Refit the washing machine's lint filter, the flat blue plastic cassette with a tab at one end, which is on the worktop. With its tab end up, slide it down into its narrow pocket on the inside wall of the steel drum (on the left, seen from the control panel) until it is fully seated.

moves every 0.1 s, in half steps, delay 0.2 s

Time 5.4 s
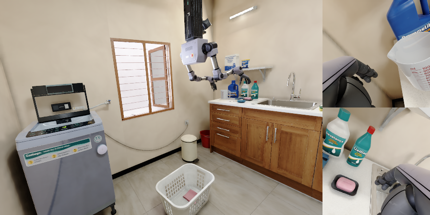C512 R767536708503600505597496524096t515488623i526605624m505606625r484606622l460602603e669506668 L712560812509600501442506419096t515512623i526395624m505394625r484394622l460398603e615504765

hold
R504504488500494500500t500503501i500497501m500496500r500496500l501497501 L498498499
R512508469500486500500t500505501i500495501m500495500r500495500l501497502 L496492499
R519512446499476502500m500495500 L495488496502498501500
R524514430497468500500t500504501i500495500m500495500r500495500 L492486497
R524514423497464500500t500505500i500496500m500495500r500495500l500499501 L494482495
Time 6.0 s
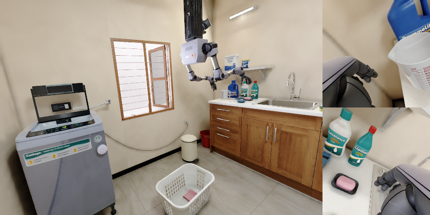C512 R769537704502600505595496531095t515492624i525601626m505602625r484602622l461599604e671506664 L711559812509600502442506419096t515512623i526395624m505394625r484394622l460398603e615504765

R521512420499462502500t500505501i500498500m500499500l501497502 L491480498502498501500
R518508421499462502500t500514501i500495501m500498500l501496502 L491480498
R513506417499462502500t500501500i500499500l500499501 L490478497500498503500
R509504416499464502500t500504500i500497500m500497500l500499500 L488478496500498503500
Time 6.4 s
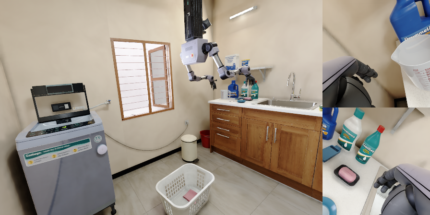C512 R773540688500600503584498554085t515497625i525597626m505598625r485597622l461597606e678502644 L710555811508600503443507418096t515512623i526395624m505394625r484394622l460398603e614505763

R507502415499464502500t500494499i500502499m500499500 L490476497502498501500
R504498412499464502500 L488478496502498501500
R500496412499466502500i500502500 L488480496502498501500
R495496408499466502500 L488480496502498501500
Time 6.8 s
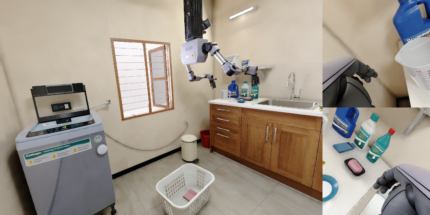C512 R775541668499600501564500577082t515499625i525596625m505596625r485597622l462592608e685490620 L707550811507600504444507417096t515512623i526395624m505394625r484394622l460398603e612505761

R492494405500466500500 L488482496500498503500
R489494416500470500500 L490482497500498503500
R488492433500476500500 L491486498502498501500
R490496457502482501500 L496490499
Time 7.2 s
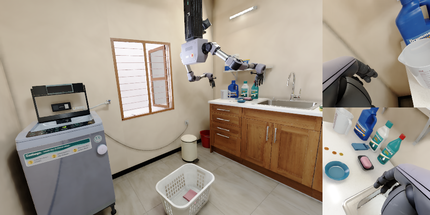C512 R774540649499600500544500590084t515498625i525597626m505596625r485597622l462592608e689477606 L705546810506600504445507416096t515512623i526395624m505394625r484394622l460398603e610506759

R496498479 L498496499
hold
hold
hold
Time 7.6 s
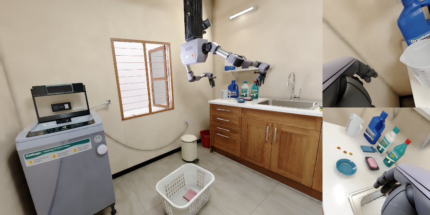C512 R772539644499600501537499593084t515498624i525597626m505596625r485597622l462592608e690473603 L704544810506600505446507416096t515512623i526395624m505394625r484394622l460398603e610506759

R500504500 L500504500
R500514500e500514500 L500514500e500514500
R500526500e500528500 L500528500e500528500
R499540502e500540500 L498540499e500540500
R500548500e499548504 L500548500e500542500
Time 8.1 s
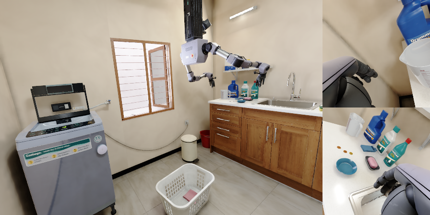C512 R772541644498600501537500593084t515498624i525597626m505596625r485597622l462592608e690474603 L704547810506600505446507416096t515512623i526395624m505394625r484394622l460398603e610507759

R500554500e498550506 L500554500e500544500
R500546500e500546503 L500548500e500542500
R500542500e500544500 L500542500e500542500
R500540500e500542500 L500540500e500542500
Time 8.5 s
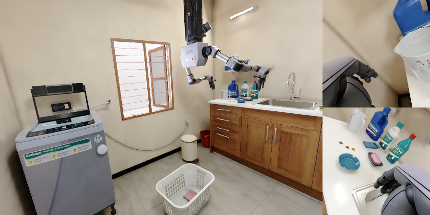C512 R772551644498600501537500593084t515498624i525597626m505596625r485597622l462592608e690483604 L704557810505600505446507416096t515512623i526395624m505394625r484394622l460398603e610516759

R500544500e500544500 L500542500e500542500
R500544500e500544500 L500542500e500542500
R500542500e500544500 L500542500e500544500
R500544500e500544500 L500544500e500544500
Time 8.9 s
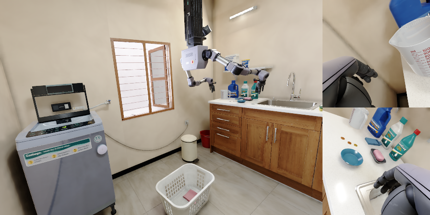C512 R772560644498600501537500593084t515498624i525597626m505596625r485597622l462592608e690492604 L704566810505600505446507416096t515512623i526395624m505394625r484394622l460398603e610524759

R500540500e498542499 L500540500e500542500
R500540500e500542500 L500540500e500540500
R500540500e500542500 L500540500e502542501
R500538500e500540497 L500538500e502542501
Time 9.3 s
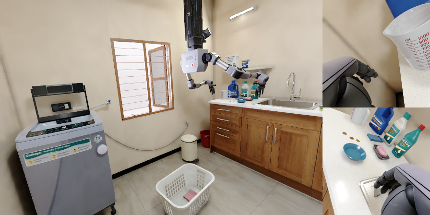C512 R772569644498600501537500593084t515498624i525597626m505596625r485597622l462592608e690501604 L704574810506600505446507416096t515512623i526395624m505394625r484394622l460398603e610533759

R500530500e500536493 L500530500e503542500
R500518500e500522493 L500518500e503530500
hold
hold
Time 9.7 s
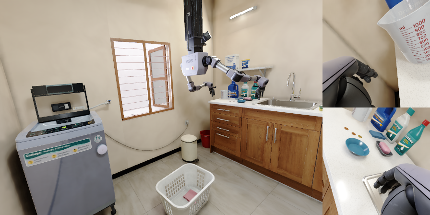C512 R772576644498600501537500593084t515498624i525597626m505596625r485597622l462592608e690509603 L704582810506600505446507416096t515512623i526395624m505394625r484394622l460398603e610542759

hold
hold
hold
B500499502
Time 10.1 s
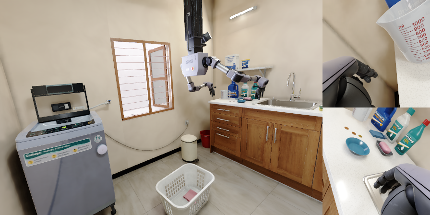C512 R772576644498600501537500593084t515498624i525597626m505596625r485597622l462592608e690510603 L704582810506600505446507416096t515512623i526395624m505394625r484394622l460398603e610544759

B500497508
B500493518
B499489529
B499484539
B499481548
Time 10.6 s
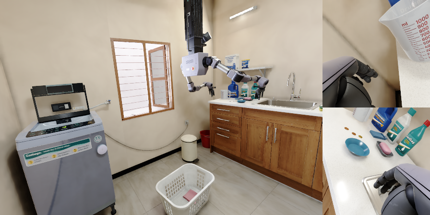C512 R774576647498600501535500594084t515498624i525597626m505596625r485597622l462592608e693510603 L702582811505600505448507415096t515512623i526395624m505394625r484394622l460398603e609544758

B500477557
B500475564
B500472571
B500470576
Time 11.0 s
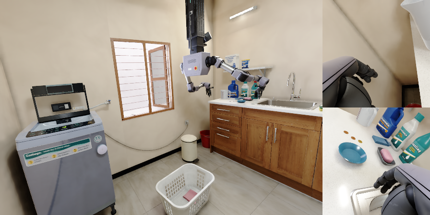C512 R784576663498600501522500598084t515498624i525597626m505596625r485597622l462592608e709510609 L690582816505600506460507409096t515512623i526395624m505394625r484394622l460398603e606544751

B500468581
B500467582
B501467583
B501467584
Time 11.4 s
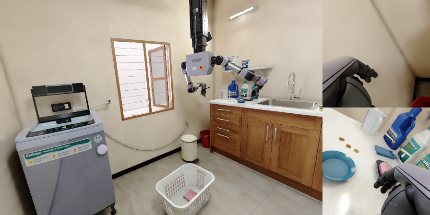C512 R796576696498600500497500600084t515498624i525597626m505596625r485597622l462592608e739510628 L668582821503600507483507402096t515512623i526395624m505394625r484394622l460398603e601544736

B500468581
B500468580
B500470574
B500473568
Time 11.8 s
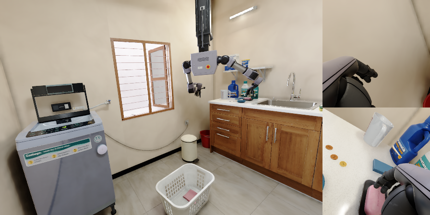C512 R799576726498600500476500597084t515498624i525597626m505596625r485597622l462592608e756510645 L647582822502600507504507400096t515512623i526395624m505394625r484394622l460398603e600544726

B500476562
B500479555
B500482547
B499485537
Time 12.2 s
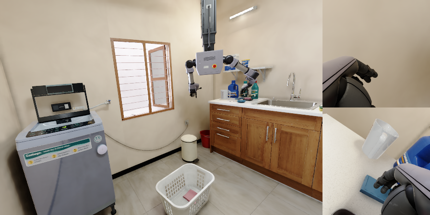C512 R796576758498600499455500589084t515498624i525597626m505596625r485597622l462592608e773510671 L627582817500600507527507404096t515512623i526395624m505394625r484394622l460398603e602544712

B499489527
B500493517
hold
hold
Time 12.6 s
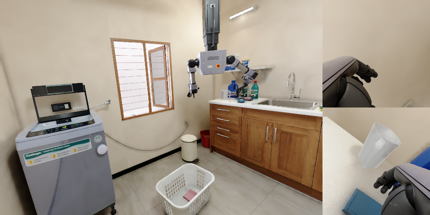C512 R792576771498600499447500585084t515498624i525597626m505596625r485597622l462592608e777510680 L618582814500600507536507407096t515512623i526395624m505394625r484394622l460398603e604544708

hold
hold
hold
R512512517
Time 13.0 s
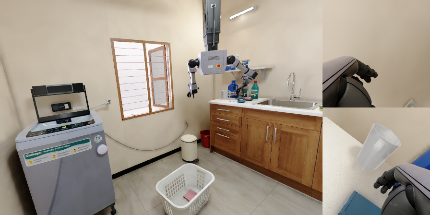C512 R792576772498600499446500584084t515498624i525597626m505596625r485597622l462592608e777510681 L617582814499600507537507407096t515512623i526395624m505394625r484394622l460398603e604544708

R520528533
R521538541
R521542539
R518546529500502497500
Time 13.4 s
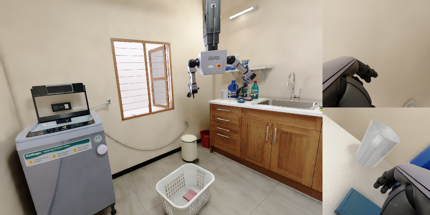C512 R794579775498600499446500584084t515498624i525597626m505596625r485597622l462592608e774514687 L617582813499600507537507407096t515512623i526395624m505394625r484394622l460398603e604544708

R511546521
R505546509
R504542505
R500528503
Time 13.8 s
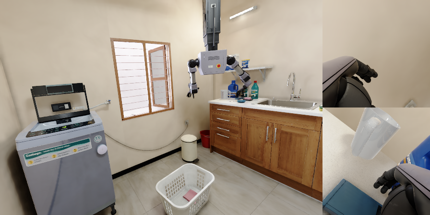C512 R798588782498600499447500585084t515498624i525597626m505596625r485597622l462592608e767518702 L617582814499600508537507407096t515512623i526395624m505394625r484394622l460398603e604544708

R500510503500500500500
hold
hold
Rt500501500i500499500m500498500r500498500l501497501
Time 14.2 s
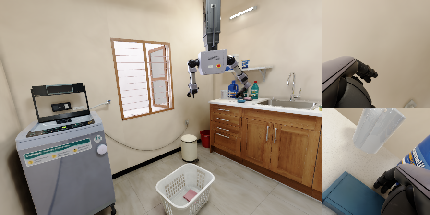C512 R798594783498600499447500585084t515498624i525597626m505596625r485597622l462592608e764518708 L617582814499600507537507407096t515512623i526395624m505394625r484394622l460398603e604544708

R500502500t500505500i500496500m500495500r500495500l501494501
R500504500l501495501
R500506500t500504500i500496500m500495500r500495500l501496500
R500508500t500504500i500496500m500495500r500495500l500500499
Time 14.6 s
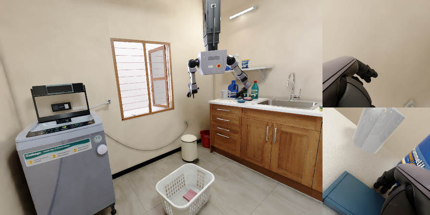C512 R798595782498600499447500585078t515500625i525594626m505593625r485594622l464585610e764518708 L617582814499600507537507407096t515512623i526395624m505394625r484394622l460398603e604544708

R501508498t500504500i500496500m500495500r500495500l500501499
R500500500t500504500i500496500m500495500r500495500l499503498
Rt500504500i500496500m500495500r500495500l499503498
Rt500504500i500496500m500495500r500495500l499504498
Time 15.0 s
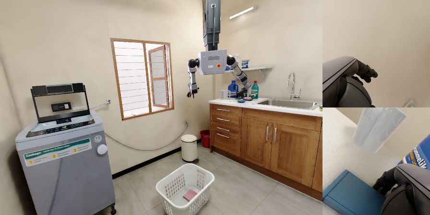C512 R798596783498600500447500585070t515504625i524590626m505589625r485588622l465580611e764517709 L617582814499600507537507407096t515512623i526395624m505394625r484394622l460398603e604544708

Rt500504500i500496500m500495500r500495500l498508498
Rt499500500i500496500m500495500r500495500
Ri500496500m500501500r500501500
Ri500496500m500501500r500501500
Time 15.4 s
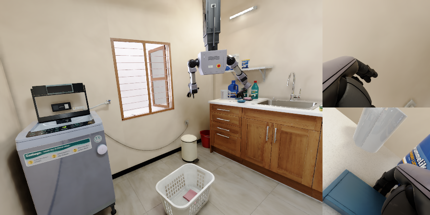C512 R798596783498600499447500585062t515508625i524585626m505584625r486583622l465581611e764517709 L617582814499600507537507407096t515512623i526395624m505394625r484394622l460398603e604544708

Rt500501500i500495500
R500498500t500506500i500498500m500498500r500499500
R501488498t501518499i499493499m500494499r500498500
R500470497t502529496i499487498m500492499r500497500l499500500
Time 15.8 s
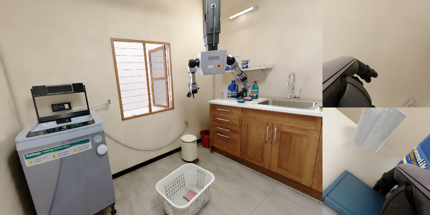C512 R798596782498600499447500585061t515506625i524582626m505584625r486583622l464587610e764517709 L617582814499600507537507407096t515512623i526395624m505394625r484394622l460398603e604544708

R495454491498502499500t502530496i499485498m500492499r500496500
R482444481497502498500t502530495i499483498m500490499
R463448466495500496500
R444454452494500498500r500495499
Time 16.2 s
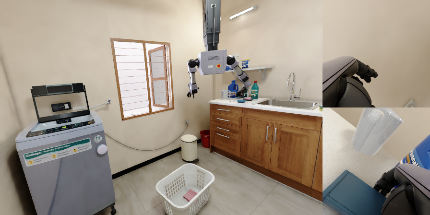C512 R797589781499600498447501585057t515510625i524582625m505582625r486583622l464587610e768518698 L617582814499600507537507407096t515512623i526395624m505394625r484394622l460398603e604544708

R425468443494502498500m500490498
R414482439495504496500
R401492439501504496500
R395496442508504496500
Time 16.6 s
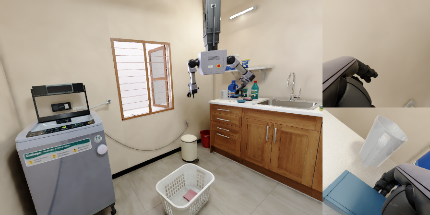C512 R787580773502600495448506585057t515509625i524581625m505582625r486582622l464587610e773515682 L617582814499600507537507407096t515512623i526395624m505394625r484394622l460398603e604544708

R394494454518504499500
R394488467529504502500
R400482479536502502500
R410476486539500502500
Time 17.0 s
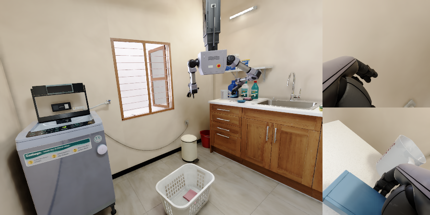C512 R766579761506600500451503587057t515509625i524581625m505582625r486582621l464587610e776509662 L617582814499600507537507407096t515512623i526395624m505394625r484394622l460398603e604544708

R418472492539502502500
R425468495540504500500
R426466498540508500500
R426464498538512499500
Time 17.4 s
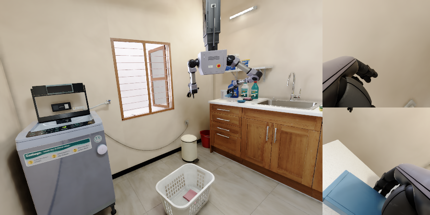C512 R747574759505596526452480586057t515509625i524581625m505582625r486582621l464587610e767514648 L617582814499600507537507407096t515512623i526395624m505394625r484394622l460398603e604544708

R433464502531514499500
R443468502524514498500
R465478503516510499500
R486492502506506502500
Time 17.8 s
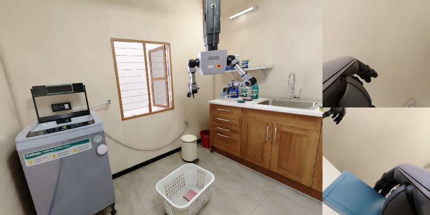C512 R731565760510585552460456580057t515509625i524581625m505582625r486582621l464587610e734531635 L617582813499600507537507407096t515512623i526395624m505394625r484394622l460398603e604544708

hold
hold
R498500499
R498496499 L500496500
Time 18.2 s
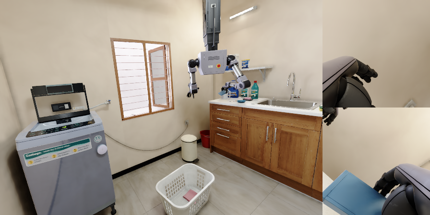C512 R728563760512583555463452580057t515509625i524581625m505582625r486582621l464587610e728533634 L617582814499600507537507407096t515512623i526395624m505394625r484394622l460398603e604544708

R500486500e503486500 L500486500e500486500
R500472500e502470501 L500472500e500472500
R500460500e502458501 L500460500e500458500
R500452500e503456500 L500452500e500456500
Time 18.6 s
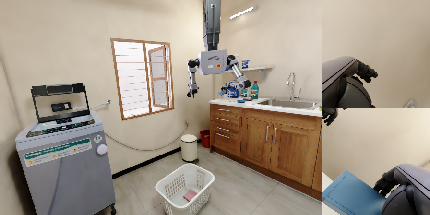C512 R728562760511583555463452580057t515509625i524581625m505582625r486582621l464587610e728532634 L617581813499600507537507407096t515512623i526395624m505394625r484394622l460398603e604543708

R500448500e506454499 L500448500e502456501
R500448500e506456499 L502448501e502456501
R500456500e503458500 L500456500e500458500
R500458500e500458500 L500458500e500458500
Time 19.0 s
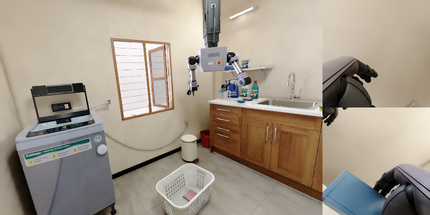C512 R728552760511583555463452580057t515509625i524581625m505582625r486582621l464587610e729523634 L617571813499600507537507407096t515512623i526395624m505394625r484394622l460398603e604534708

R500460500e500458500 L500460500e500458500
R500458500e500456500 L500458500e500456500
R500458500e500456500 L500460500e500456500
R500458500e500456500 L500458500e500456500
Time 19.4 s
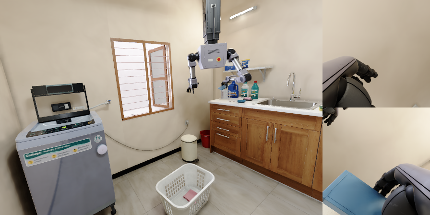C512 R728543760511583555463452580057t515509625i524581625m505582625r486582621l464587610e729514634 L617562814499600507537507407096t515512623i526395624m505394625r484394622l460398603e604525708

R500456500e500456500 L500456500e500456500
R500458500e500456500 L500456500e500456500
R500456500e500456500 L500458500e500456500
R500462500e497458500 L500464500e498456499
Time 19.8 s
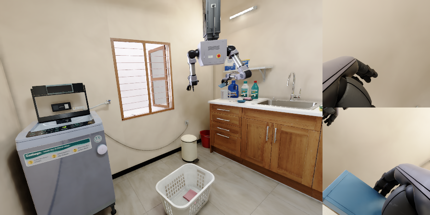C512 R728534760511583555463452580057t515509625i524581625m505582625r486582621l464587610e729505634 L617553814499600507537507407096t515512623i526395624m505394625r484394622l460398603e604516708

R500474500e496464502 L500476500e498462499
R500488500 L500488500
R500496500
hold
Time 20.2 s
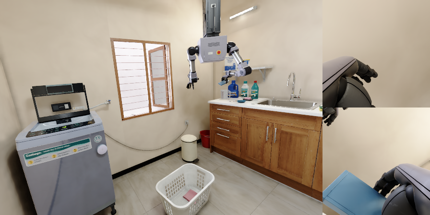C512 R728526760511583555463452580057t515509625i524581625m505582625r486582621l464587610e728495634 L617545814499600507537507407096t515512623i526395624m505394625r484394622l460398603e604507708

hold
hold
hold
Rt503530495r500496500 B497500497
B492501491
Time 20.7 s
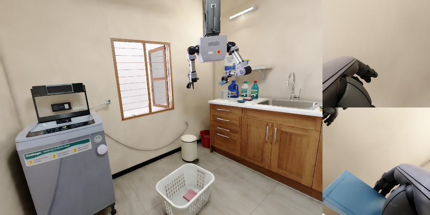C512 R728526760511583555463452580057t515509625i524581625m505582625r486582621l464587610e728496634 L617545814499600507537507407096t515512623i526395624m505394625r484394622l460398603e604507708

B485502483
B478503475
B471504468
B464505461
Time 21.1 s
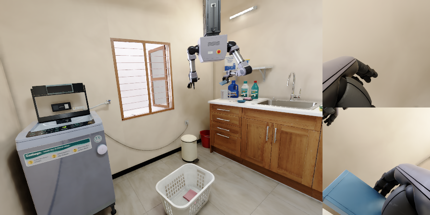C512 R730526751514583554467452581057t515509625i524581625m505582625r486582622l464587610e726496625 L623545810499600507532507406096t515512623i526395624m505394625r484394622l460398603e605507704

B459506454
B453507448
L498500499 B449508442
B443509437
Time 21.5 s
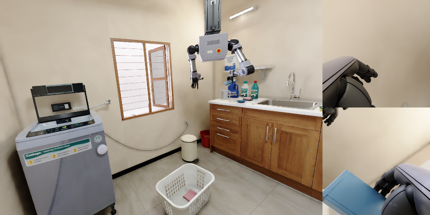C512 R736526724521583552477452585057t515509625i524581625m505582625r486582622l464587610e715495600 L637545796500600507520507402096t515512623i526395624m505394625r484394622l460398603e606507693

B439510431
B436510428
B433512424
B430513421
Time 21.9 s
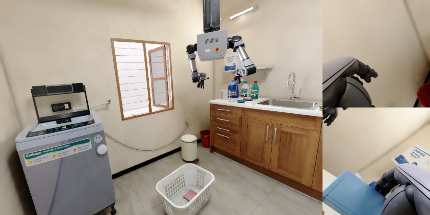C512 R739526687529583548492452587057t515509625i524581625m505582625r486582622l464587610e701495573 L653545774501600507503507400096t515512623i526395624m505394625r484394622l460398603e605507681

B427513418
B426513417
B425513416
B424514415
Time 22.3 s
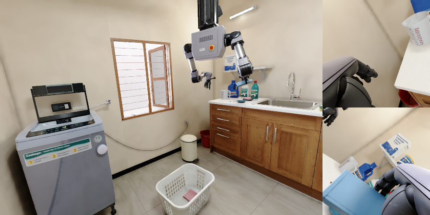C512 R732526638539583540512452587057t515509625i524581625m505582625r486582622l464587610e669495536 L668545742503600507480507402096t515512623i526395624m505394625r484394622l460398603e601507663

B425514416
B427513418
B428513418
B432512422
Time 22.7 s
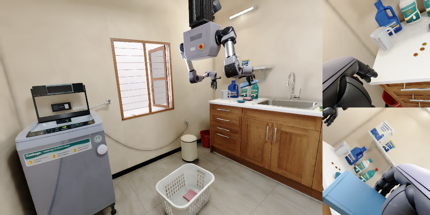C512 R713526588548583530533452581057t515509625i524581625m505582625r486582622l464587610e627495505 L676545705505600506457507410096t515512623i526395624m505394625r484394622l460398603e591507645

B433512424
B436511428
B439510432
B444509437
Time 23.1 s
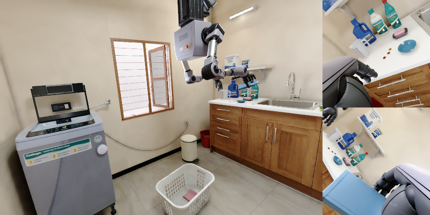C512 R685526548553583518550452572057t515509625i524581625m505582625r486582622l464587610e582495486 L676545671506600505438507422096t515512623i526395624m505394625r484394622l460398603e579507630

B450508444
B455507449
B460506455
B466504462
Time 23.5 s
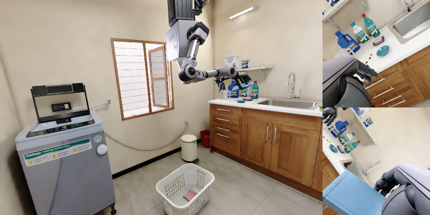C512 R657526522556583508562452562057t515509625i524581625m505582625r486582622l464587610e543495478 L669545644507600504425507434096t515512623i526395624m505394625r484394622l460398603e567507621

B472503469
B480502477
B486502484
B493501492
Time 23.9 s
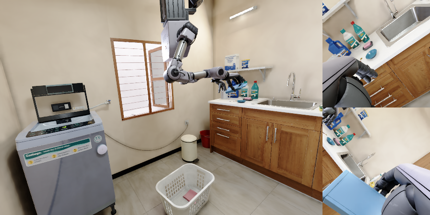C512 R638526508556583502568452555057t515509625i524581625m505582625r486582622l464587610e518495477 L663545628507600503419507442096t515512623i526395624m505394625r484394622l460398603e558507616

Rt501530495r500496500 B497499496
B495496494
B490493488
B484489481
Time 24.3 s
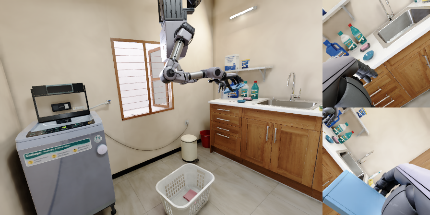C512 R634526505556583501570452553057t515509625i524581625m505582625r486582622l464587610e511496477 L663545624507600502417507445096t515512623i526395624m505394625r484394622l460398603e556507614

B479485473
B474481467
B469479461
B464476455
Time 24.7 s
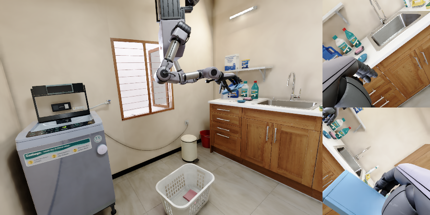C512 R624526493556583497573452549057t515509625i524581625m505582625r486582622l464587610e502496474 L660545611507600502414507449096t515512623i526395624m505394625r484394622l460398603e554507609

B459473450
B456470446
B452468440
B448466436
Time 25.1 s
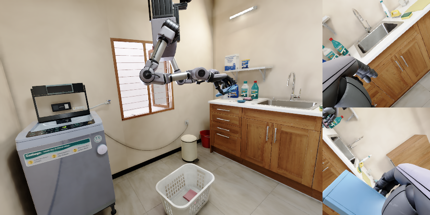C512 R601526469555583490579452539057t515509625i524581625m505582625r486582622l464587610e478495466 L651545581507600501408507461096t515512623i526395624m505394625r484394622l460398603e546507594

B445464433
B442462429
B441462427
B439461425
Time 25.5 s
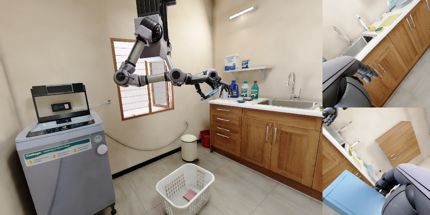C512 R561526440552583480585452523057t515509625i524581625m505582625r486582622l464587610e442495460 L632545540507600500402507479096t515512623i526395624m505394625r484394622l460398603e532507573

B436459422
B436459423
B435458421
B435459421
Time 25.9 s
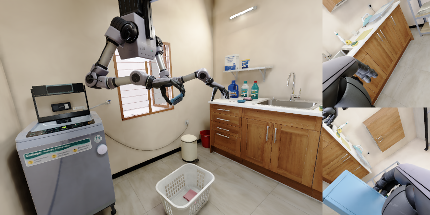C512 R504526414546583468588452502057t515509625i524581625m505582625r486582622l464587610e388495464 L597545494507600498400507504096t515512623i526395624m505394625r484394622l460398603e505507549

B436460422
B436460422
B438460424
B440461426
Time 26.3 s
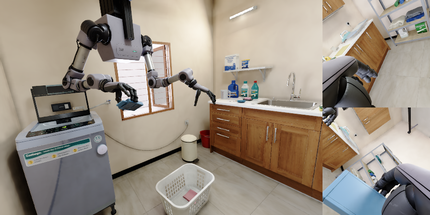C512 R446526404537583458586452482057t515509625i524581625m505582625r486582622l464587610e345495479 L555545461506600497404507526096t515512623i526395624m505394625r484394622l460398603e479507535

B443463430
Rt503530495r500496500 B446465433
B449466437
B453468441
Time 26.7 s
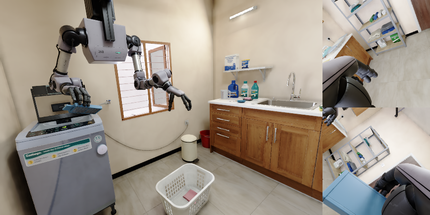C512 R400526406529583452581452466057t515509625i524581625m505582625r486582622l464587610e318495495 L517545441506600495410507543096t515512623i526395624m505394625r484394622l460398603e458507528

B456470445
B461474451
B466477457
B470479463
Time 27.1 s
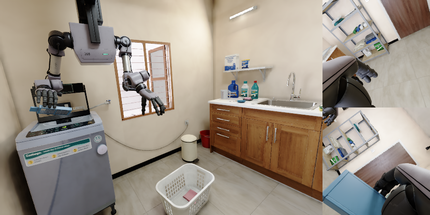C512 R357526414520583448574452453057t515509625i524581625m505582625r486582622l464587610e291495517 L479545429505600495419507558096t515512623i526395624m505394625r484394622l460398603e435507525

B475482469
B479485474
B485489480
B491493488
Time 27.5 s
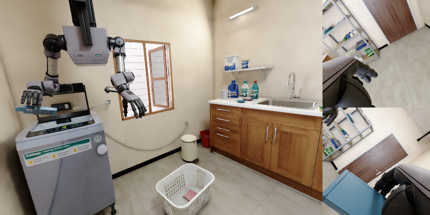C512 R332526423515583446569452446057t515509625i524581625m505582625r486582622l464587610e276495533 L455545426504600494425507566096t515512623i526395624m505394625r484394622l460398603e420507526

B496497494
hold
hold
hold
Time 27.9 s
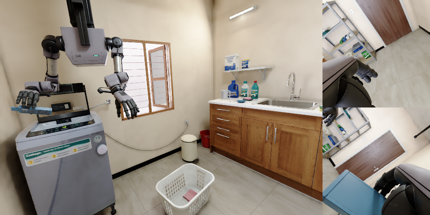C512 R325526426513583445567452444057t515509625i524581625m505582625r486582622l464587610e271495540 L448545425504600494427507568096t515512623i526395624m505394625r484394622l460398603e415507526

hold
R495522516497500498500
R486548535492502494500
R470570555487510490500
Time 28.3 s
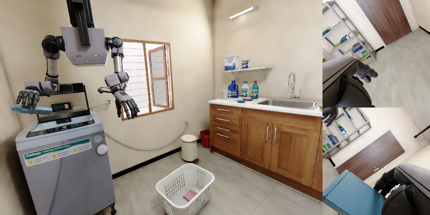C512 R325527427514582445567451444057t515509625i524581625m505582625r486582622l464587610e271495541 L448545425504600494427507568096t515512623i526395624m505394625r484394622l460398603e415507526

R457574565483518487500
R448566571483524487500
R435558574483530487500
R432544569483534489500
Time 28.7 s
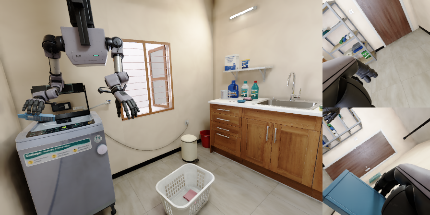C512 R318540438514576436558441444057t515509625i524581625m505582625r486582622l464587610e273490551 L448545425504600494427507568096t515512623i526395624m505394625r484394622l460398603e415507526

R426536570485536491500
R431528570485536493500
R431522573485536493500
R434516573485536493500
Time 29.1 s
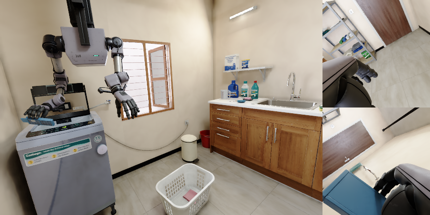C512 R303548452503567426539431440057t515509625i524581625m505582625r486582622l464587610e275483563 L448545425504600494427507568096t515512623i526395624m505394625r484394622l460398603e415507526

R434512576486538495500
R436506577486536495500
R437504582486538495500
R438502584485536496500
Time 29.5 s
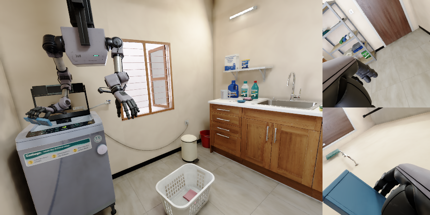C512 R287551470483558420517422440057t515509625i524581625m505582625r486582622l464587610e281478572 L448545425504600494427507568096t515512623i526395624m505394625r484394622l460398603e415507526

R442500589485536496500
R443498590486536495500
R448498591486538495500
R451500593486538495500
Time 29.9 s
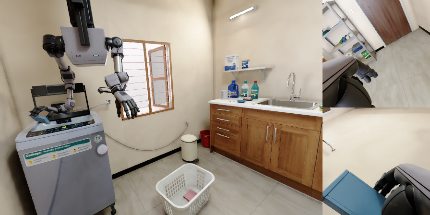C512 R275551487467552421502417445057t515509625i524581625m505582625r486582622l464587610e285475575 L448545425504600494427507568096t515512623i526395624m505394625r484394622l460398603e415507526

R452502595489538494500
R454508593494540495500
R455516589499540494500
R458528581505538494500
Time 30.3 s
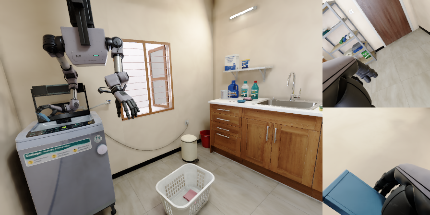C512 R263551507448547429485413453057t515509625i524581625m505582625r486582622l464587610e289473578 L448545425504600494427507568096t515512623i526395624m505394625r484394622l460398603e415507526

R460536575510536490500
R467544563517532488500
R471550554521530486500
R477556546523526483500
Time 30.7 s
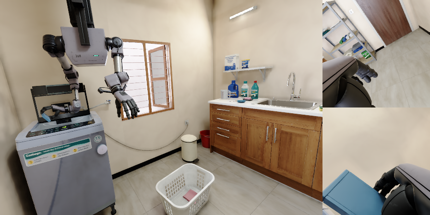C512 R254557525434553447469416456057t515509625i524581625m505582625r486582622l464587610e291473579 L448545425504600494427507568096t515512623i526395624m505394625r484394622l460398603e415507526

R482560539526524480500
R490560533528518476500
R495560526528514476500
R500560526530512475500
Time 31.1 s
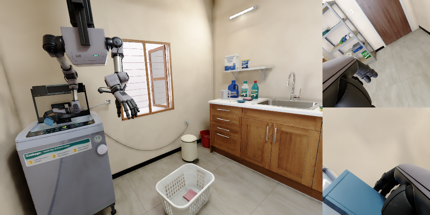C512 R249569536433568470451429450057t515509625i524581625m505582625r486582622l464587610e289474578 L448545425504600494427507568096t515512623i526395624m505394625r484394622l460398603e415507526

R507558520528510474500
R510546513524506475500
R513536510519502479500
R508518506511500489500
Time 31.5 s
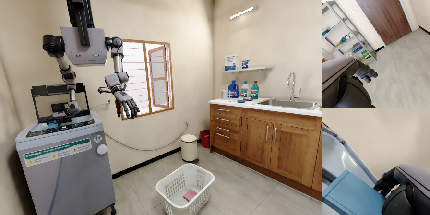C512 R250582542445583489436450442057t515509625i524581625m505582625r486582622l464587610e286474576 L448545425504600494427507568096t515512623i526395624m505394625r484394622l460398603e415507526

R503506502
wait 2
Rt501530495i499484498r499496499 L500502500
R500506500e499506502 L500506500e500506500
R500514500e500514500 L500514500e500516500
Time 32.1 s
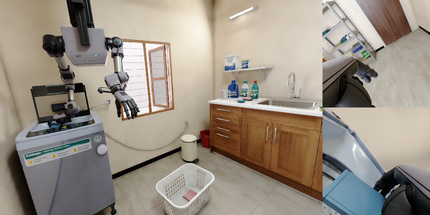C512 R251586543451587495432459439057t515509625i524581625m505582625r486582622l464587610e283473576 L448545425504600494427507568096t515512623i526395624m505394625r484394622l460398603e415507526

R500522500e499522502 L500522500e500524500
R500528500e499528502 L500530500e500530500
R500536500e500536500 L500536500e500538500
R500544500e500544500 L500542500e500542500
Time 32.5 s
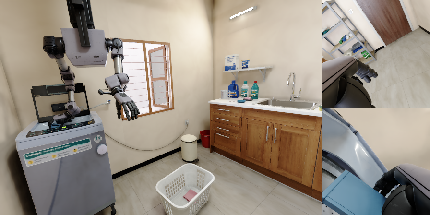C512 R251589543451587495432459439057t515509625i524581625m505582625r486582622l464587610e283478576 L448549425504600494427507568096t515512623i526395624m505394625r484394622l460398603e415511526

R500550500e500550497 L500550500e500546500
R500554500e502552494 L500556500e500544500
R500554500e502552494 L500554500e500544503
R500546500e501544498 L500544500e500542500
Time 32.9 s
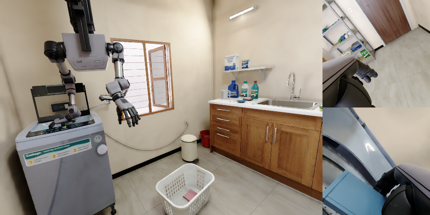C512 R251597543451587495432459439057t515509625i524581625m505582625r486582622l464587610e284485576 L448557425504600494427507568096t515512623i526395624m505394625r484394622l460398603e415518526

R500540500e499540502 L500540500e500542500
R500540500e499540502 L500542500e500542500
R500544500e500544500 L500546500e500544500
R500542500e499542502 L500542500e500544500
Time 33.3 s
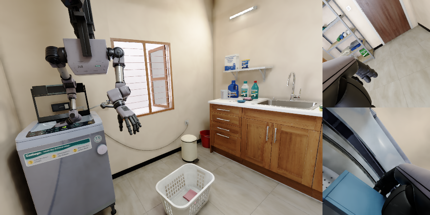C512 R251607543451587495432459439057t515509625i524581625m505582625r486582622l464587610e284495575 L448567425504600494427507568096t515512623i526395624m505394625r484394622l460398603e415527526

R500542500e499540502 L500540500e500542500
R500540500e499540502 L500540500e500542500
R500544500e500542500 L500544500e500542500
R500542500e500542500 L500544500e500544500
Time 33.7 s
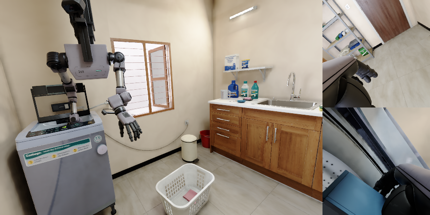C512 R251616543451587495432459439057t515509625i524581625m505582625r486582622l464587610e284504575 L448576425504600494427507568096t515512623i526395624m505394625r484394622l460398603e415536527

R500542500e499540502 L500542500e500544500
R500544500t503530495i499484498r499496500e499542502 L500542500e500544500
R500544500e499544502 L500544500e500546500
R500544500e500544500 L500546500e500544500
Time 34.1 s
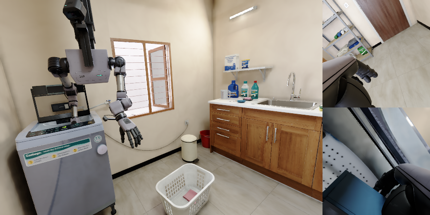C512 R251625543451587495432459439057t515509625i524581625m505582625r486582622l464587610e284513575 L448585425504600494427507568096t515512623i526395624m505394625r484394622l460398603e415545527

R499544502e500542500 L500544500e500544500
R500544500e500544500 L500544500e500542500
R500542500e500542500 L500542500e500544500
R500544500e500544500 L500546500e500544500
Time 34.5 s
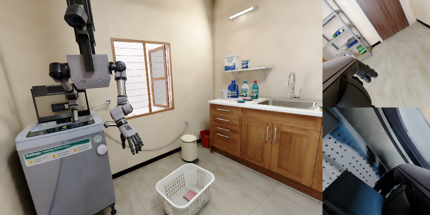C512 R251636543451587495432459439057t515509625i524581625m505582625r486582622l464587610e284525575 L448595425504600494427507568096t515512623i526395624m505394625r484394622l460398603e415557526

R500542500e499540502 L500542500e500544500
R500544500e499544502 L500544500e500546500
R500544500e500544500 L500544500e500544500
R500546500e501546498 L499546502e500544500
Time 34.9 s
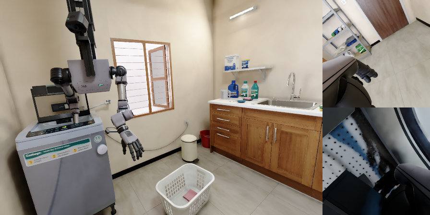C512 R251645543451587495432459439057t515509625i524581625m505582625r486582622l464587610e284534575 L448604425504600494427507568096t515512623i526395624m505394625r484394622l460398603e415566526

R500544500e500544500 L500544500e500544500
R500542500e499542502 L500542500e500544500
R500542500e499542502 L500544500e500544500
R500544500e500542500 L500544500e500544500
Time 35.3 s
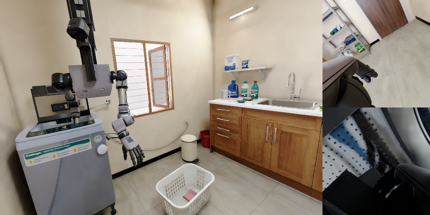C512 R251653543451587495432459439057t515509625i524581625m505582625r486582622l464587610e284541575 L448613425504600494427507568096t515512623i526395624m505394625r484394622l460398603e415573527

R500544500e500542500 L500542500e500544500
R501546498e500544500 L500546500e500544500
R500542500e499542502 L500542500e500544500
R500536500e499536504 L500538500e498544499
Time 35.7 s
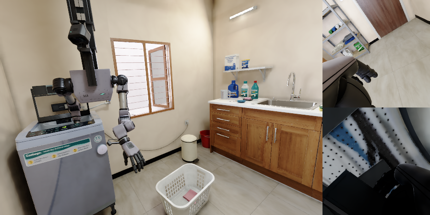C512 R251662543451587495432459439057t515509625i524581625m505582625r486582622l464587610e284550575 L448622425504600494427507568096t515512623i526395624m505394625r484394622l460398603e415582527

R500528500e497530508 L500530500e498542499
R500522500e498522506 L500522500e498532499
R500514500e499514502 L500514500e498516499
R500508500
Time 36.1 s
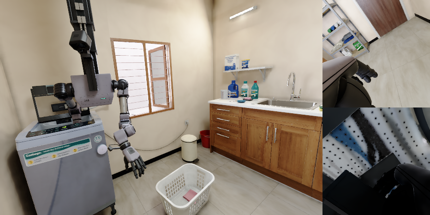C512 R251671543451587496432459439057t515509625i524581625m505582625r486582622l464587610e283559576 L448630425504600494427507568096t515512623i526395624m505394625r484394622l460398603e415593526

hold
hold
hold
R498498499505494504500
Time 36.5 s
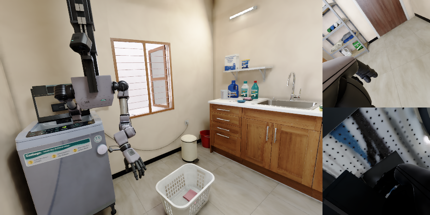C512 R251672543451587495432459439057t515509625i524581625m505582625r486582622l464587610e283560576 L448631425504600494427507568096t515512623i526395624m505394625r484394622l460398603e415593526

R498494496510488510500
R496490495515482514500
R496490495517478518500
R494488495520476520500
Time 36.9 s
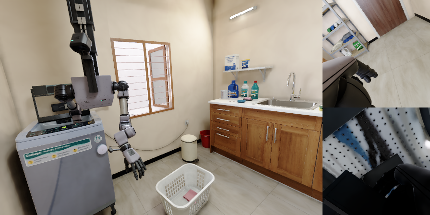C512 R251671542446584497439459432057t515509625i524581625m505582625r486582622l464587610e284560576 L448631425504600494427507568096t515512623i526395624m505394625r484394622l460398603e415593526

R495488494520474523500
R493486492519476522500
R493486492519476522500
R492486494519478522500
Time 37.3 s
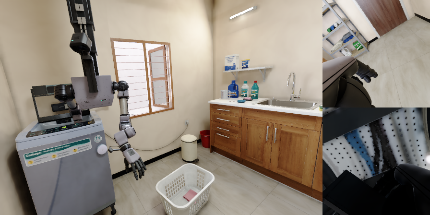C512 R249668541435576498459462417057t515509625i524581625m505582625r486582622l464587610e285559577 L448631425504600494427507568096t515512623i526395624m505394625r484394622l460398603e415593526

R494486495517478523500
R495486494516478525500
R493488492516478525500
R493486492516478525500
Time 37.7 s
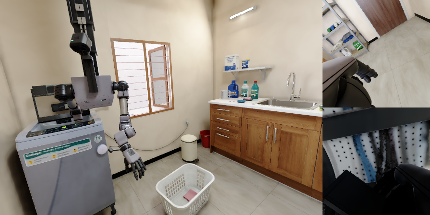C512 R247665540425566496477468408057t515509625i524581625m505582625r486582622l464587610e285559577 L448631425504600494427507568096t515512623i526395624m505394625r484394622l460398603e415593526

R493486492518478526500
R493486492516478528500
R495486491514478528500
R495486491512478527500
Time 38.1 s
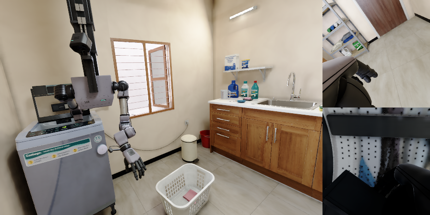C512 R246661538415551490498477403057t515509625i524581625m505582625r486582622l464587610e286559578 L448631425504600494427507568096t515512623i526395624m505394625r484394622l460398603e415593526

R492486491514478528500
R492486491512478530500
R492488491511480529500
R493490490509478527500
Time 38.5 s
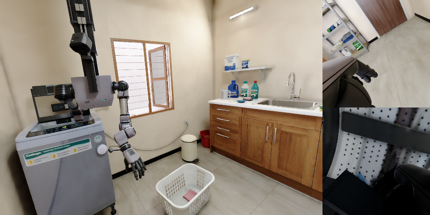C512 R244658536408535480517488402057t515509625i524581625m505582625r486582622l464587610e286560577 L448631425504600494427507568096t515512623i526395624m505394625r484394622l460398603e415593526

R490490490508478529500
R489490491505476529500
R485492491502474527500t502530495i500484498r499496500
R477496490497474520500i500484498r499496500
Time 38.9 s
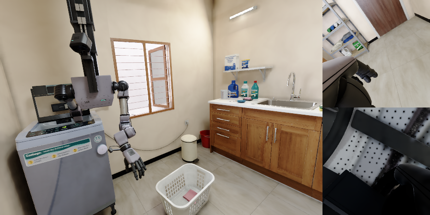C512 R242655533407517467533500406057t515509625i524581625m505582625r486582622l464587610e286562575 L448631425504600494427507568096t515512623i526395624m505394625r484394622l460398603e415593526

R469498491493476515500i500484498r499496500
R470498492491480508500i500484498r499496499 L498500499
R476498495492486501500i500484498r499496499
R487498497496494499500i500484498r499496499
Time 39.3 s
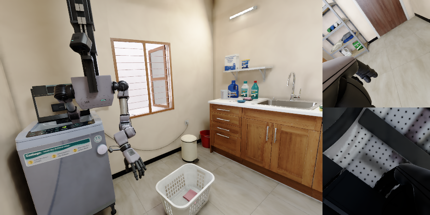C512 R237653531413503450550503413057t515509625i524581625m505582625r486582622l464587610e284568569 L448631425504600494427507568096t515512623i526395624m505394625r484394622l460398603e415593526

Ri500484498r499496500
Ri500484498r499496500
Ri500484498r499496500
Ri500484498r499496500
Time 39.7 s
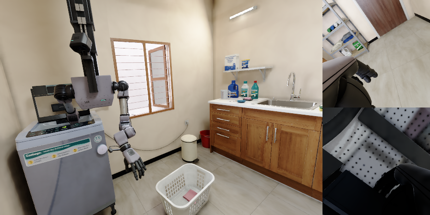C512 R235653530416502446554501416057t515509625i524581625m505582625r486582622l464587610e283571565 L448631425504600494427507568096t515512623i526395624m505394625r484394622l460398603e415593526

R497502498i500484498r499496500
R494502495500498500500i500484498r499496500
R494504495i500484498r499496500
R495504496i500484498r499496500
R497508498i500484498r499496499
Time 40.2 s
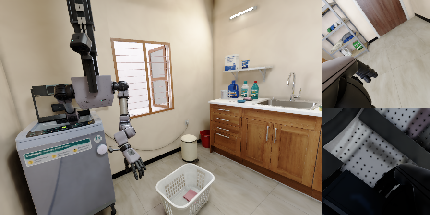C512 R234653529416502446554501416057t515509625i524581625m505582625r486582622l464587610e282572565 L448631425504600494427507568096t515512623i526395624m505394625r484394622l460398603e415593526

R497510498i500484498r499496499
R498510499t501530495i500484498r499496499
R498510499i500484498r499496500
R500512500i500484498r499496500
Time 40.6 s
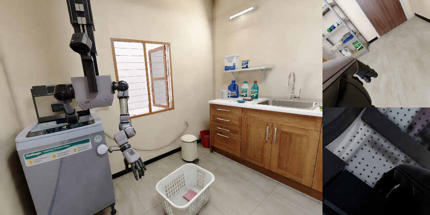C512 R234655529416502446554501416057t515509625i524581625m505582625r486582621l464587610e283574562 L448631425504600494427507568096t515512623i526395624m505394625r484394622l460398603e415593526

R500514500i500484498m500490498r499496500
R500514500t502530495i500484498r499496500
Ri500484498r499496500
Ri500484498r499496500
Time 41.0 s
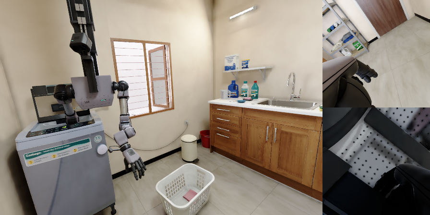C512 R234657529416502446554501416057t515509625i524581625m505582625r486582622l464587610e285578558 L448631425504600494427507568096t515512623i526395624m505394625r484394622l460398603e415593526

Ri500484498r499496500
Ri500484498r499496500
Ri500484498r499496499
R501508498i500484498r499496499e500506503 L500506500e500508500
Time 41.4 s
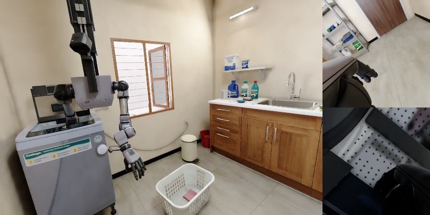C512 R233658529416502446554501416057t515509625i524581625m505582625r486582622l464587610e286580555 L448631425504600494427507568096t515512623i526395624m505394625r484394622l460398603e415593526

R500522500i500484498r499496499e500520503 L500522500e500522500
R500538500t503530495i500484498r499496500e502540497 L500538500e500538500
R500548500i500484498r499496500e505554486 L500548500e500544500
R500548500i500484498r499496500e505554486 L500546500e500544500
R500540500i500484498r499496500e495536509 L500540500e500544500
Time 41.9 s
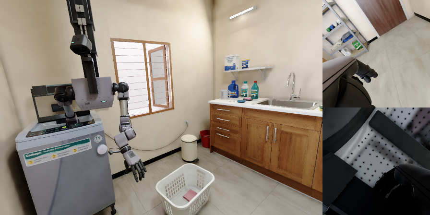C512 R234662529416502446554501416057t515509625i524581625m505582625r486582621l464587610e286584555 L448636425504600494427507568096t515512623i526395624m505394625r484394622l460398603e415597526

R499524502i500484498r499496500e493516520 L500524500e500532500
Ri500484498r499496500 L499510502
Ri500484498r499496500
Ri500484498r499496500
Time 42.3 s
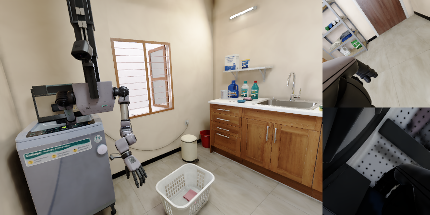C512 R233670529416501446554500416057t514509625i524581625m505582625r486582622l464587610e285592556 L448644425504600494427507568096t515512623i526395624m505394625r484394622l460398603e415606526

Ri500484498r499496500
Ri500484498r499496499
R503500500500500500500i500484498r499496499
Rt504530495i500484498r499496499
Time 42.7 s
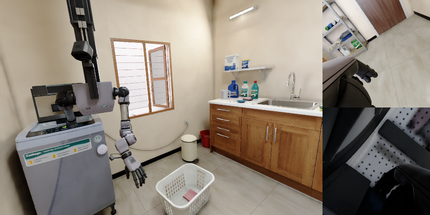C512 R233670529416501446554500416057t514509625i524581625m505582625r486582622l464587610e285592556 L448644425504600494427507568096t515512623i526395624m505394625r484394622l460398603e415606526

Ri500484498r499496500
Ri500484498r499496500
R500500500i500484498r499496500
Ri500484498r499496500
Ri500484498r499496500
Ri500484498r499496500
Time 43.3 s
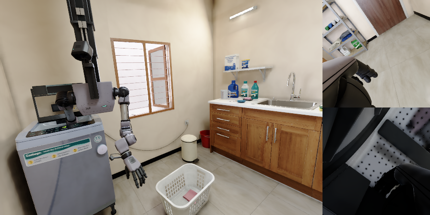C512 R233669529416501446554500416057t515509625i524581625m505582625r486582622l464587610e285592557 L448644425504600494427507568096t515512623i526395624m505394625r484394622l460398603e415606526

Ri500484498r499496500
Rt502515499i500492500m500495499r499498500
Rt499500500i500499500m500499500r500500499
Rt500499500i500501500m500501500r500501500
Rr500501500l500501500
Rt500501500i500501500m500501500r500502500l500502499
Rt501500500i500501500m500502500
Rt500496500i501505500m500506500r500505500l499505498
Rt500492500i501509500m500509500r499508500l499507498
Rt500494500m500507500
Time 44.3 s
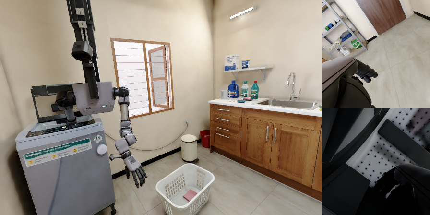C512 R233669529416501446554500416062t515507625i524583626m505584625r486584622l464586610e285592557 L448644425504600494427507568096t515512623i526395624m505394625r484394622l460398603e415606526

Rt500498500l499506498
R504500501i500501500
R512502504
R521502511l500499500
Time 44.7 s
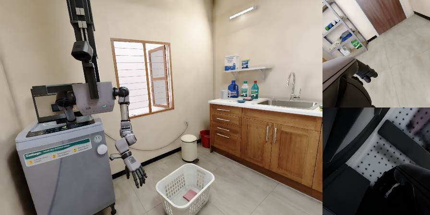C512 R233669529416501446554500416076t515500625i525592626m505592625r485592622l463592608e285592557 L448644425504600494427507568096t515512623i526395624m505394625r484394622l460398603e415606526

R529500518502500501500
R529502522507504500500l500498501
R518510526516512502500l500498501
R509518525523518503500
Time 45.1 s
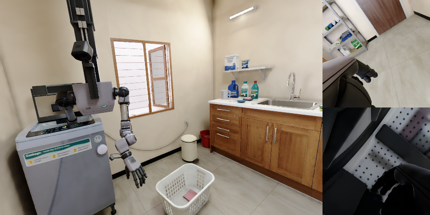C512 R237670531416501446554501416076t515501625i525592626m505592625r485592622l462592608e287591558 L448644425504600494427507568096t515512623i526395624m505394625r484394622l460398603e415606526

R504522518527518501500l500499500
R506522515529518495500l500501500
R509520512530514493500
R517520508531510489500
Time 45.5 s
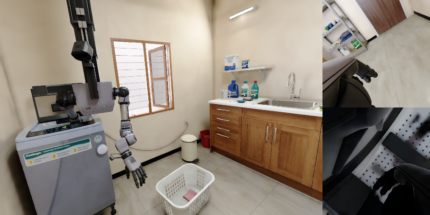C512 R240673536411507456545514412076t515501625i525592626m505592625r485592622l463590609e288585567 L448644425504600494427507568096t515512623i526395624m505394625r484394622l460398603e415606526

R525518504531506486500
R531512499527504485500
R531508496521500486500
R524504495514498488500
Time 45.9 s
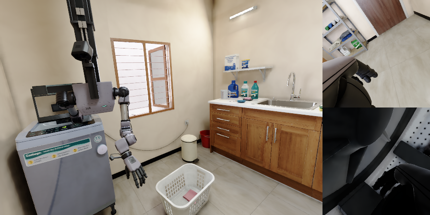C512 R243678538408522467539531413076t515501625i525592626m505592625r485592622l463592608e286576574 L448644425504600494427507568096t515512623i526395624m505394625r484394622l460398603e415606526

hold
hold
R500500500500500500500
R500500500
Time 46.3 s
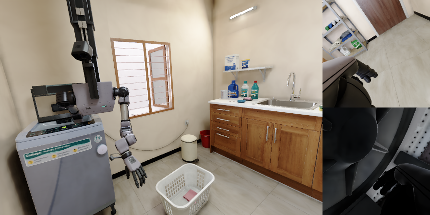C512 R248679538410532470541537417076t515501625i525592626m505592625r485592622l463592608e285570578 L448644425504600494427507568096t515512623i526395624m505394625r484394622l460398603e415606526

hold
L500498500
R500494500 L500494500
R500486500e500488500 L500486500e500486500
R500480500e501480498 L500480500e500476500
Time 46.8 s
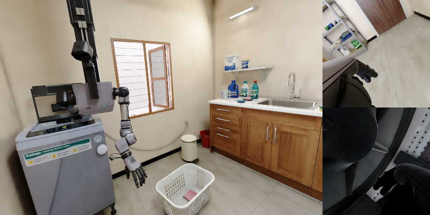C512 R248679538410532470541538417076t515501625i525592626m505592625r485592622l463592608e285570578 L448644425504600494427507568096t515512623i526395624m505394625r484394622l460398603e415606526

R500474500e502474497 L500474500e500470500
R500468500e501468498 L500468500e500466500
R500460500e500460500 L500460500e500460500
R500454500e499454502 L500454500e500456500
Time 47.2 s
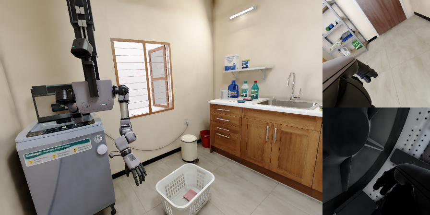C512 R248674538410532470541537417076t515501625i525592626m505592625r485592622l463592608e285567578 L448639425504600494427507568096t515512623i526395624m505394625r484394622l460398603e415602526

R500450500e498450503 L500450500e500456500
R500446500e496446505 L500446500e500456500
R500450500e498450503 L500450500e500456500
R500456500e500456500 L500456500e500456500
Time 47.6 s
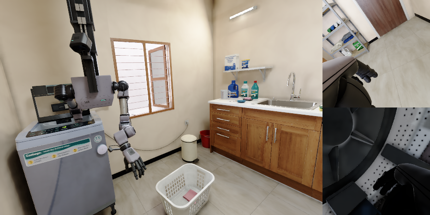C512 R248663538410532470541537417076t515501625i525592626m505592625r485592622l463592608e284554579 L448628425504600494427507568096t515512623i526395624m505394625r484394622l460398603e415591526

R500458500e500458500 L500458500e500456500
R500454500e500456500 L500456500e500456500
R500454500e500454500 L500454500e500456500
R500456500e500456500 L500456500e500456500
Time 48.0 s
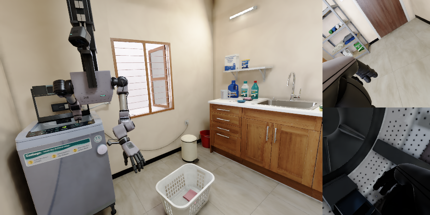C512 R248655538410532470541537417076t515501625i525592626m505592625r485592622l463592608e284547579 L448619425504600494427507568096t515512623i526395624m505394625r484394622l460398603e415584526

R500460500e501460498 L500460500e500458500
R500456500e500458500 L500458500e500458500
R500456500e500458500 L500456500e500458500
R500458500e500458500 L500458500e500458500
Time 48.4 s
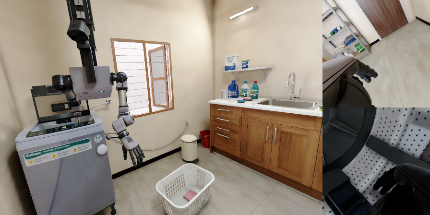C512 R248644538410532470541537417076t515501625i525592626m505592625r485592622l463592608e284536579 L448609425504600494427507568096t515512623i526395624m505394625r484394622l460398603e415573526

R500460500e501460498 L500460500e500458500
R500460500e501462498 L500460500e500458500
R500456500e500456500 L500456500e500458500
R500456500e500456500 L500456500e500456500
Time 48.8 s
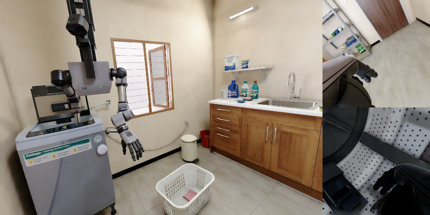C512 R248636538410532470541537417076t515501625i525592626m505592625r485592622l463592608e284527579 L448600425504600494427507568096t515512623i526395624m505394625r484394622l460398603e415564526

R500458500e501458498 L500458500e500456500
R500458500e501460498 L500458500e500456500
R500456500e500456500 L500456500e500458500
R500456500e500456500 L500456500e500456500
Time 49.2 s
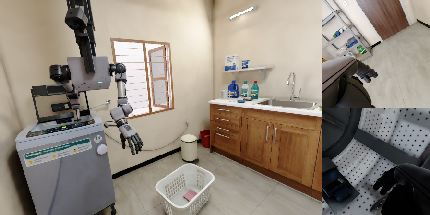C512 R248627538410532470541537417076t515501625i525592626m505592625r485592622l463592608e284518579 L448591425504600494427507568096t515512623i526395624m505394625r484394622l460398603e415555526

R500458500e501458498 L500458500e500456500
R498458499e500458500 L500458500e500456500
R500456500e500456500 L500456500e500456500
R500456500e500456500 L500456500e500458500
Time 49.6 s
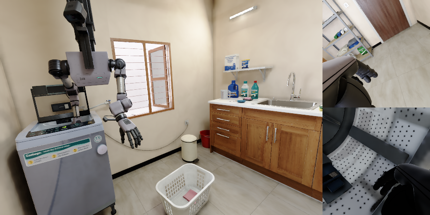C512 R248618538410532470541537417076t515501625i525592626m505592625r485592622l463592608e284509579 L448582425504600494427507568096t515512623i526395624m505394625r484394622l460398603e415546526

R500458500e500458500 L500458500e500458500
R500458500e500458500 L500458500e500458500
R500456500e500458500 L500458500e500458500
R500456500e500456500 L500456500e500458500
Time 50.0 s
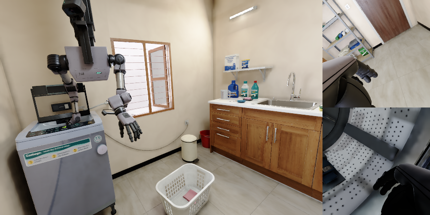C512 R248610538410532470541538417076t515501625i525592626m505592625r485592622l463592608e284502579 L448574425504600494427507568096t515512623i526395624m505394625r484394622l460398603e415539526

R500458500e500458500 L500456500e500456500
R500460500e501460498 L500460500e500458500
R500458500e500458500 L500458500e500458500
R500458500e500458500 L500458500e500458500
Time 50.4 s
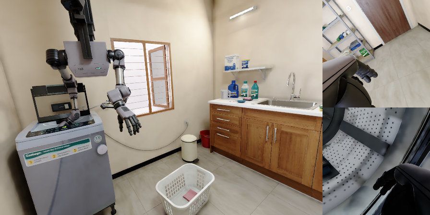C512 R248601538410532470541537417076t515501625i525592626m505592625r485592622l463592608e284493579 L448565425504600494427507568096t515512623i526395624m505394625r484394622l460398603e415530526

R500458500e500458500 L500458500e500458500
R500456500e500456500 L500456500e500456500
R500456500e500458500 L500458500e500456500
R500460500e501460498 L500460500e500458500
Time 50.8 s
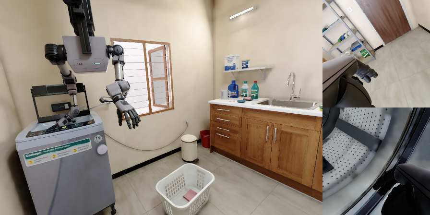C512 R248592538410532470541537417076t515501625i525592626m505592625r485592622l463592608e284484579 L448557425504600494427507568096t515512623i526395624m505394625r484394622l460398603e415521526

R500462500e502462497 L500462500e500458500
R500468500e502468494 L500468500e499458502
R500474500e502474494 L500474500e499464502
R500482500e502482497 L500482500e500476500
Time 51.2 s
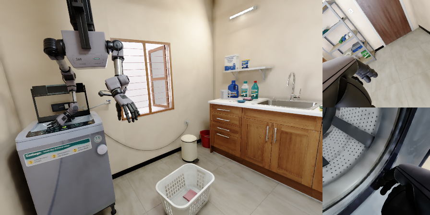C512 R248584538410532470541538417076t515501625i525592626m505592625r485592622l463592608e284476579 L448548425504600494427507568096t515512623i526395624m505394625r484394622l460398603e415512526

R500488500 L500488500e500488500
hold
hold
R501496496499500502500
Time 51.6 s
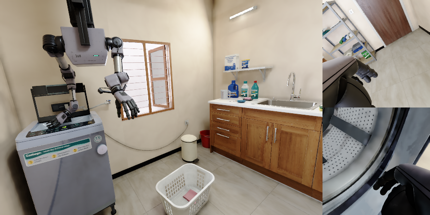C512 R248581538410532470541537417076t515501625i525592626m505592625r485592622l463592608e285472578 L448545425504600494427507568096t515512623i526395624m505394625r484394622l460398603e415507526

R505486481494502508500 L500498500
R509472459487504513500
R514454440481506521500
R515442431478508526500
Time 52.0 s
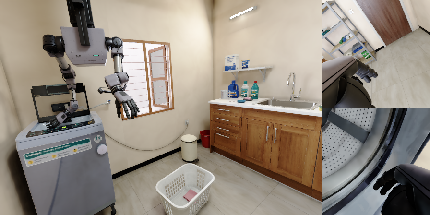C512 R248579535409528470539537416076t515501625i525592626m505592625r485592622l463592608e285472578 L448545425504600494427507568096t515512623i526395624m505394625r484394622l460398603e415507526

R514436435476512527500
R512430439476516527500
R512428449479518527500
R511428456482520527500
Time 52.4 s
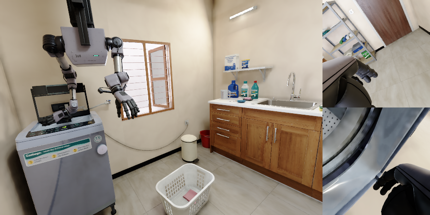C512 R251566522404507474527528408076t515501625i525592626m505592625r485592622l463592608e287473578 L448545425504600494427507568096t515512623i526395624m505394625r484394622l460398603e415507526

R510438467485520523500
R505452476489516517500
R503474490495510509500
R501490496
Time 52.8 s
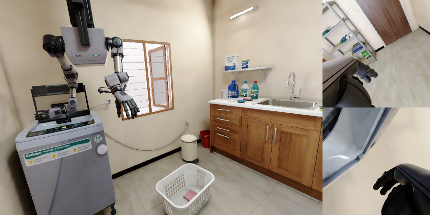C512 R253550514401488489508520402076t515501625i525592626m505592625r485592622l463592608e291475577 L448545425504600494427507568096t515512623i526395624m505394625r484394622l460398603e415507526

hold
R500500500
hold
hold
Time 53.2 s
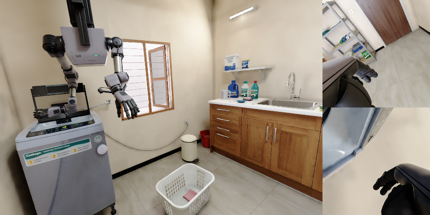C512 R253549513401486491506519402076t515501625i525592626m505592625r485592622l463592608e291475577 L448545425504600494427507568096t515512623i526395624m505394625r484394622l460398603e415507526

hold
hold
hold
hold
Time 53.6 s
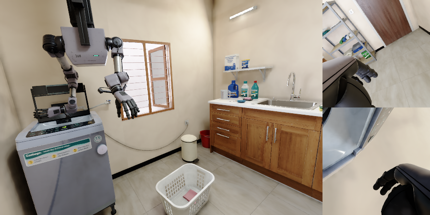C512 R253549513401486491506519402076t515501625i525592626m505592625r485592622l463592608e291475577 L448545425504600494427507568096t515512623i526395624m505394625r484394622l460398603e415507526

hold
hold
hold
hold
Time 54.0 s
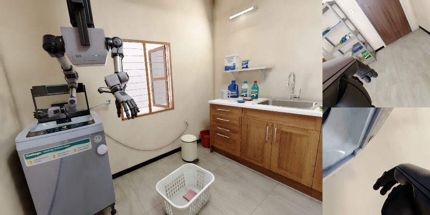C512 R253549513401486491506519402076t515501625i525592626m505592625r485592622l463592608e291475577 L448545425504600494427507568096t515512623i526395624m505394625r484394622l460398603e415507526

done
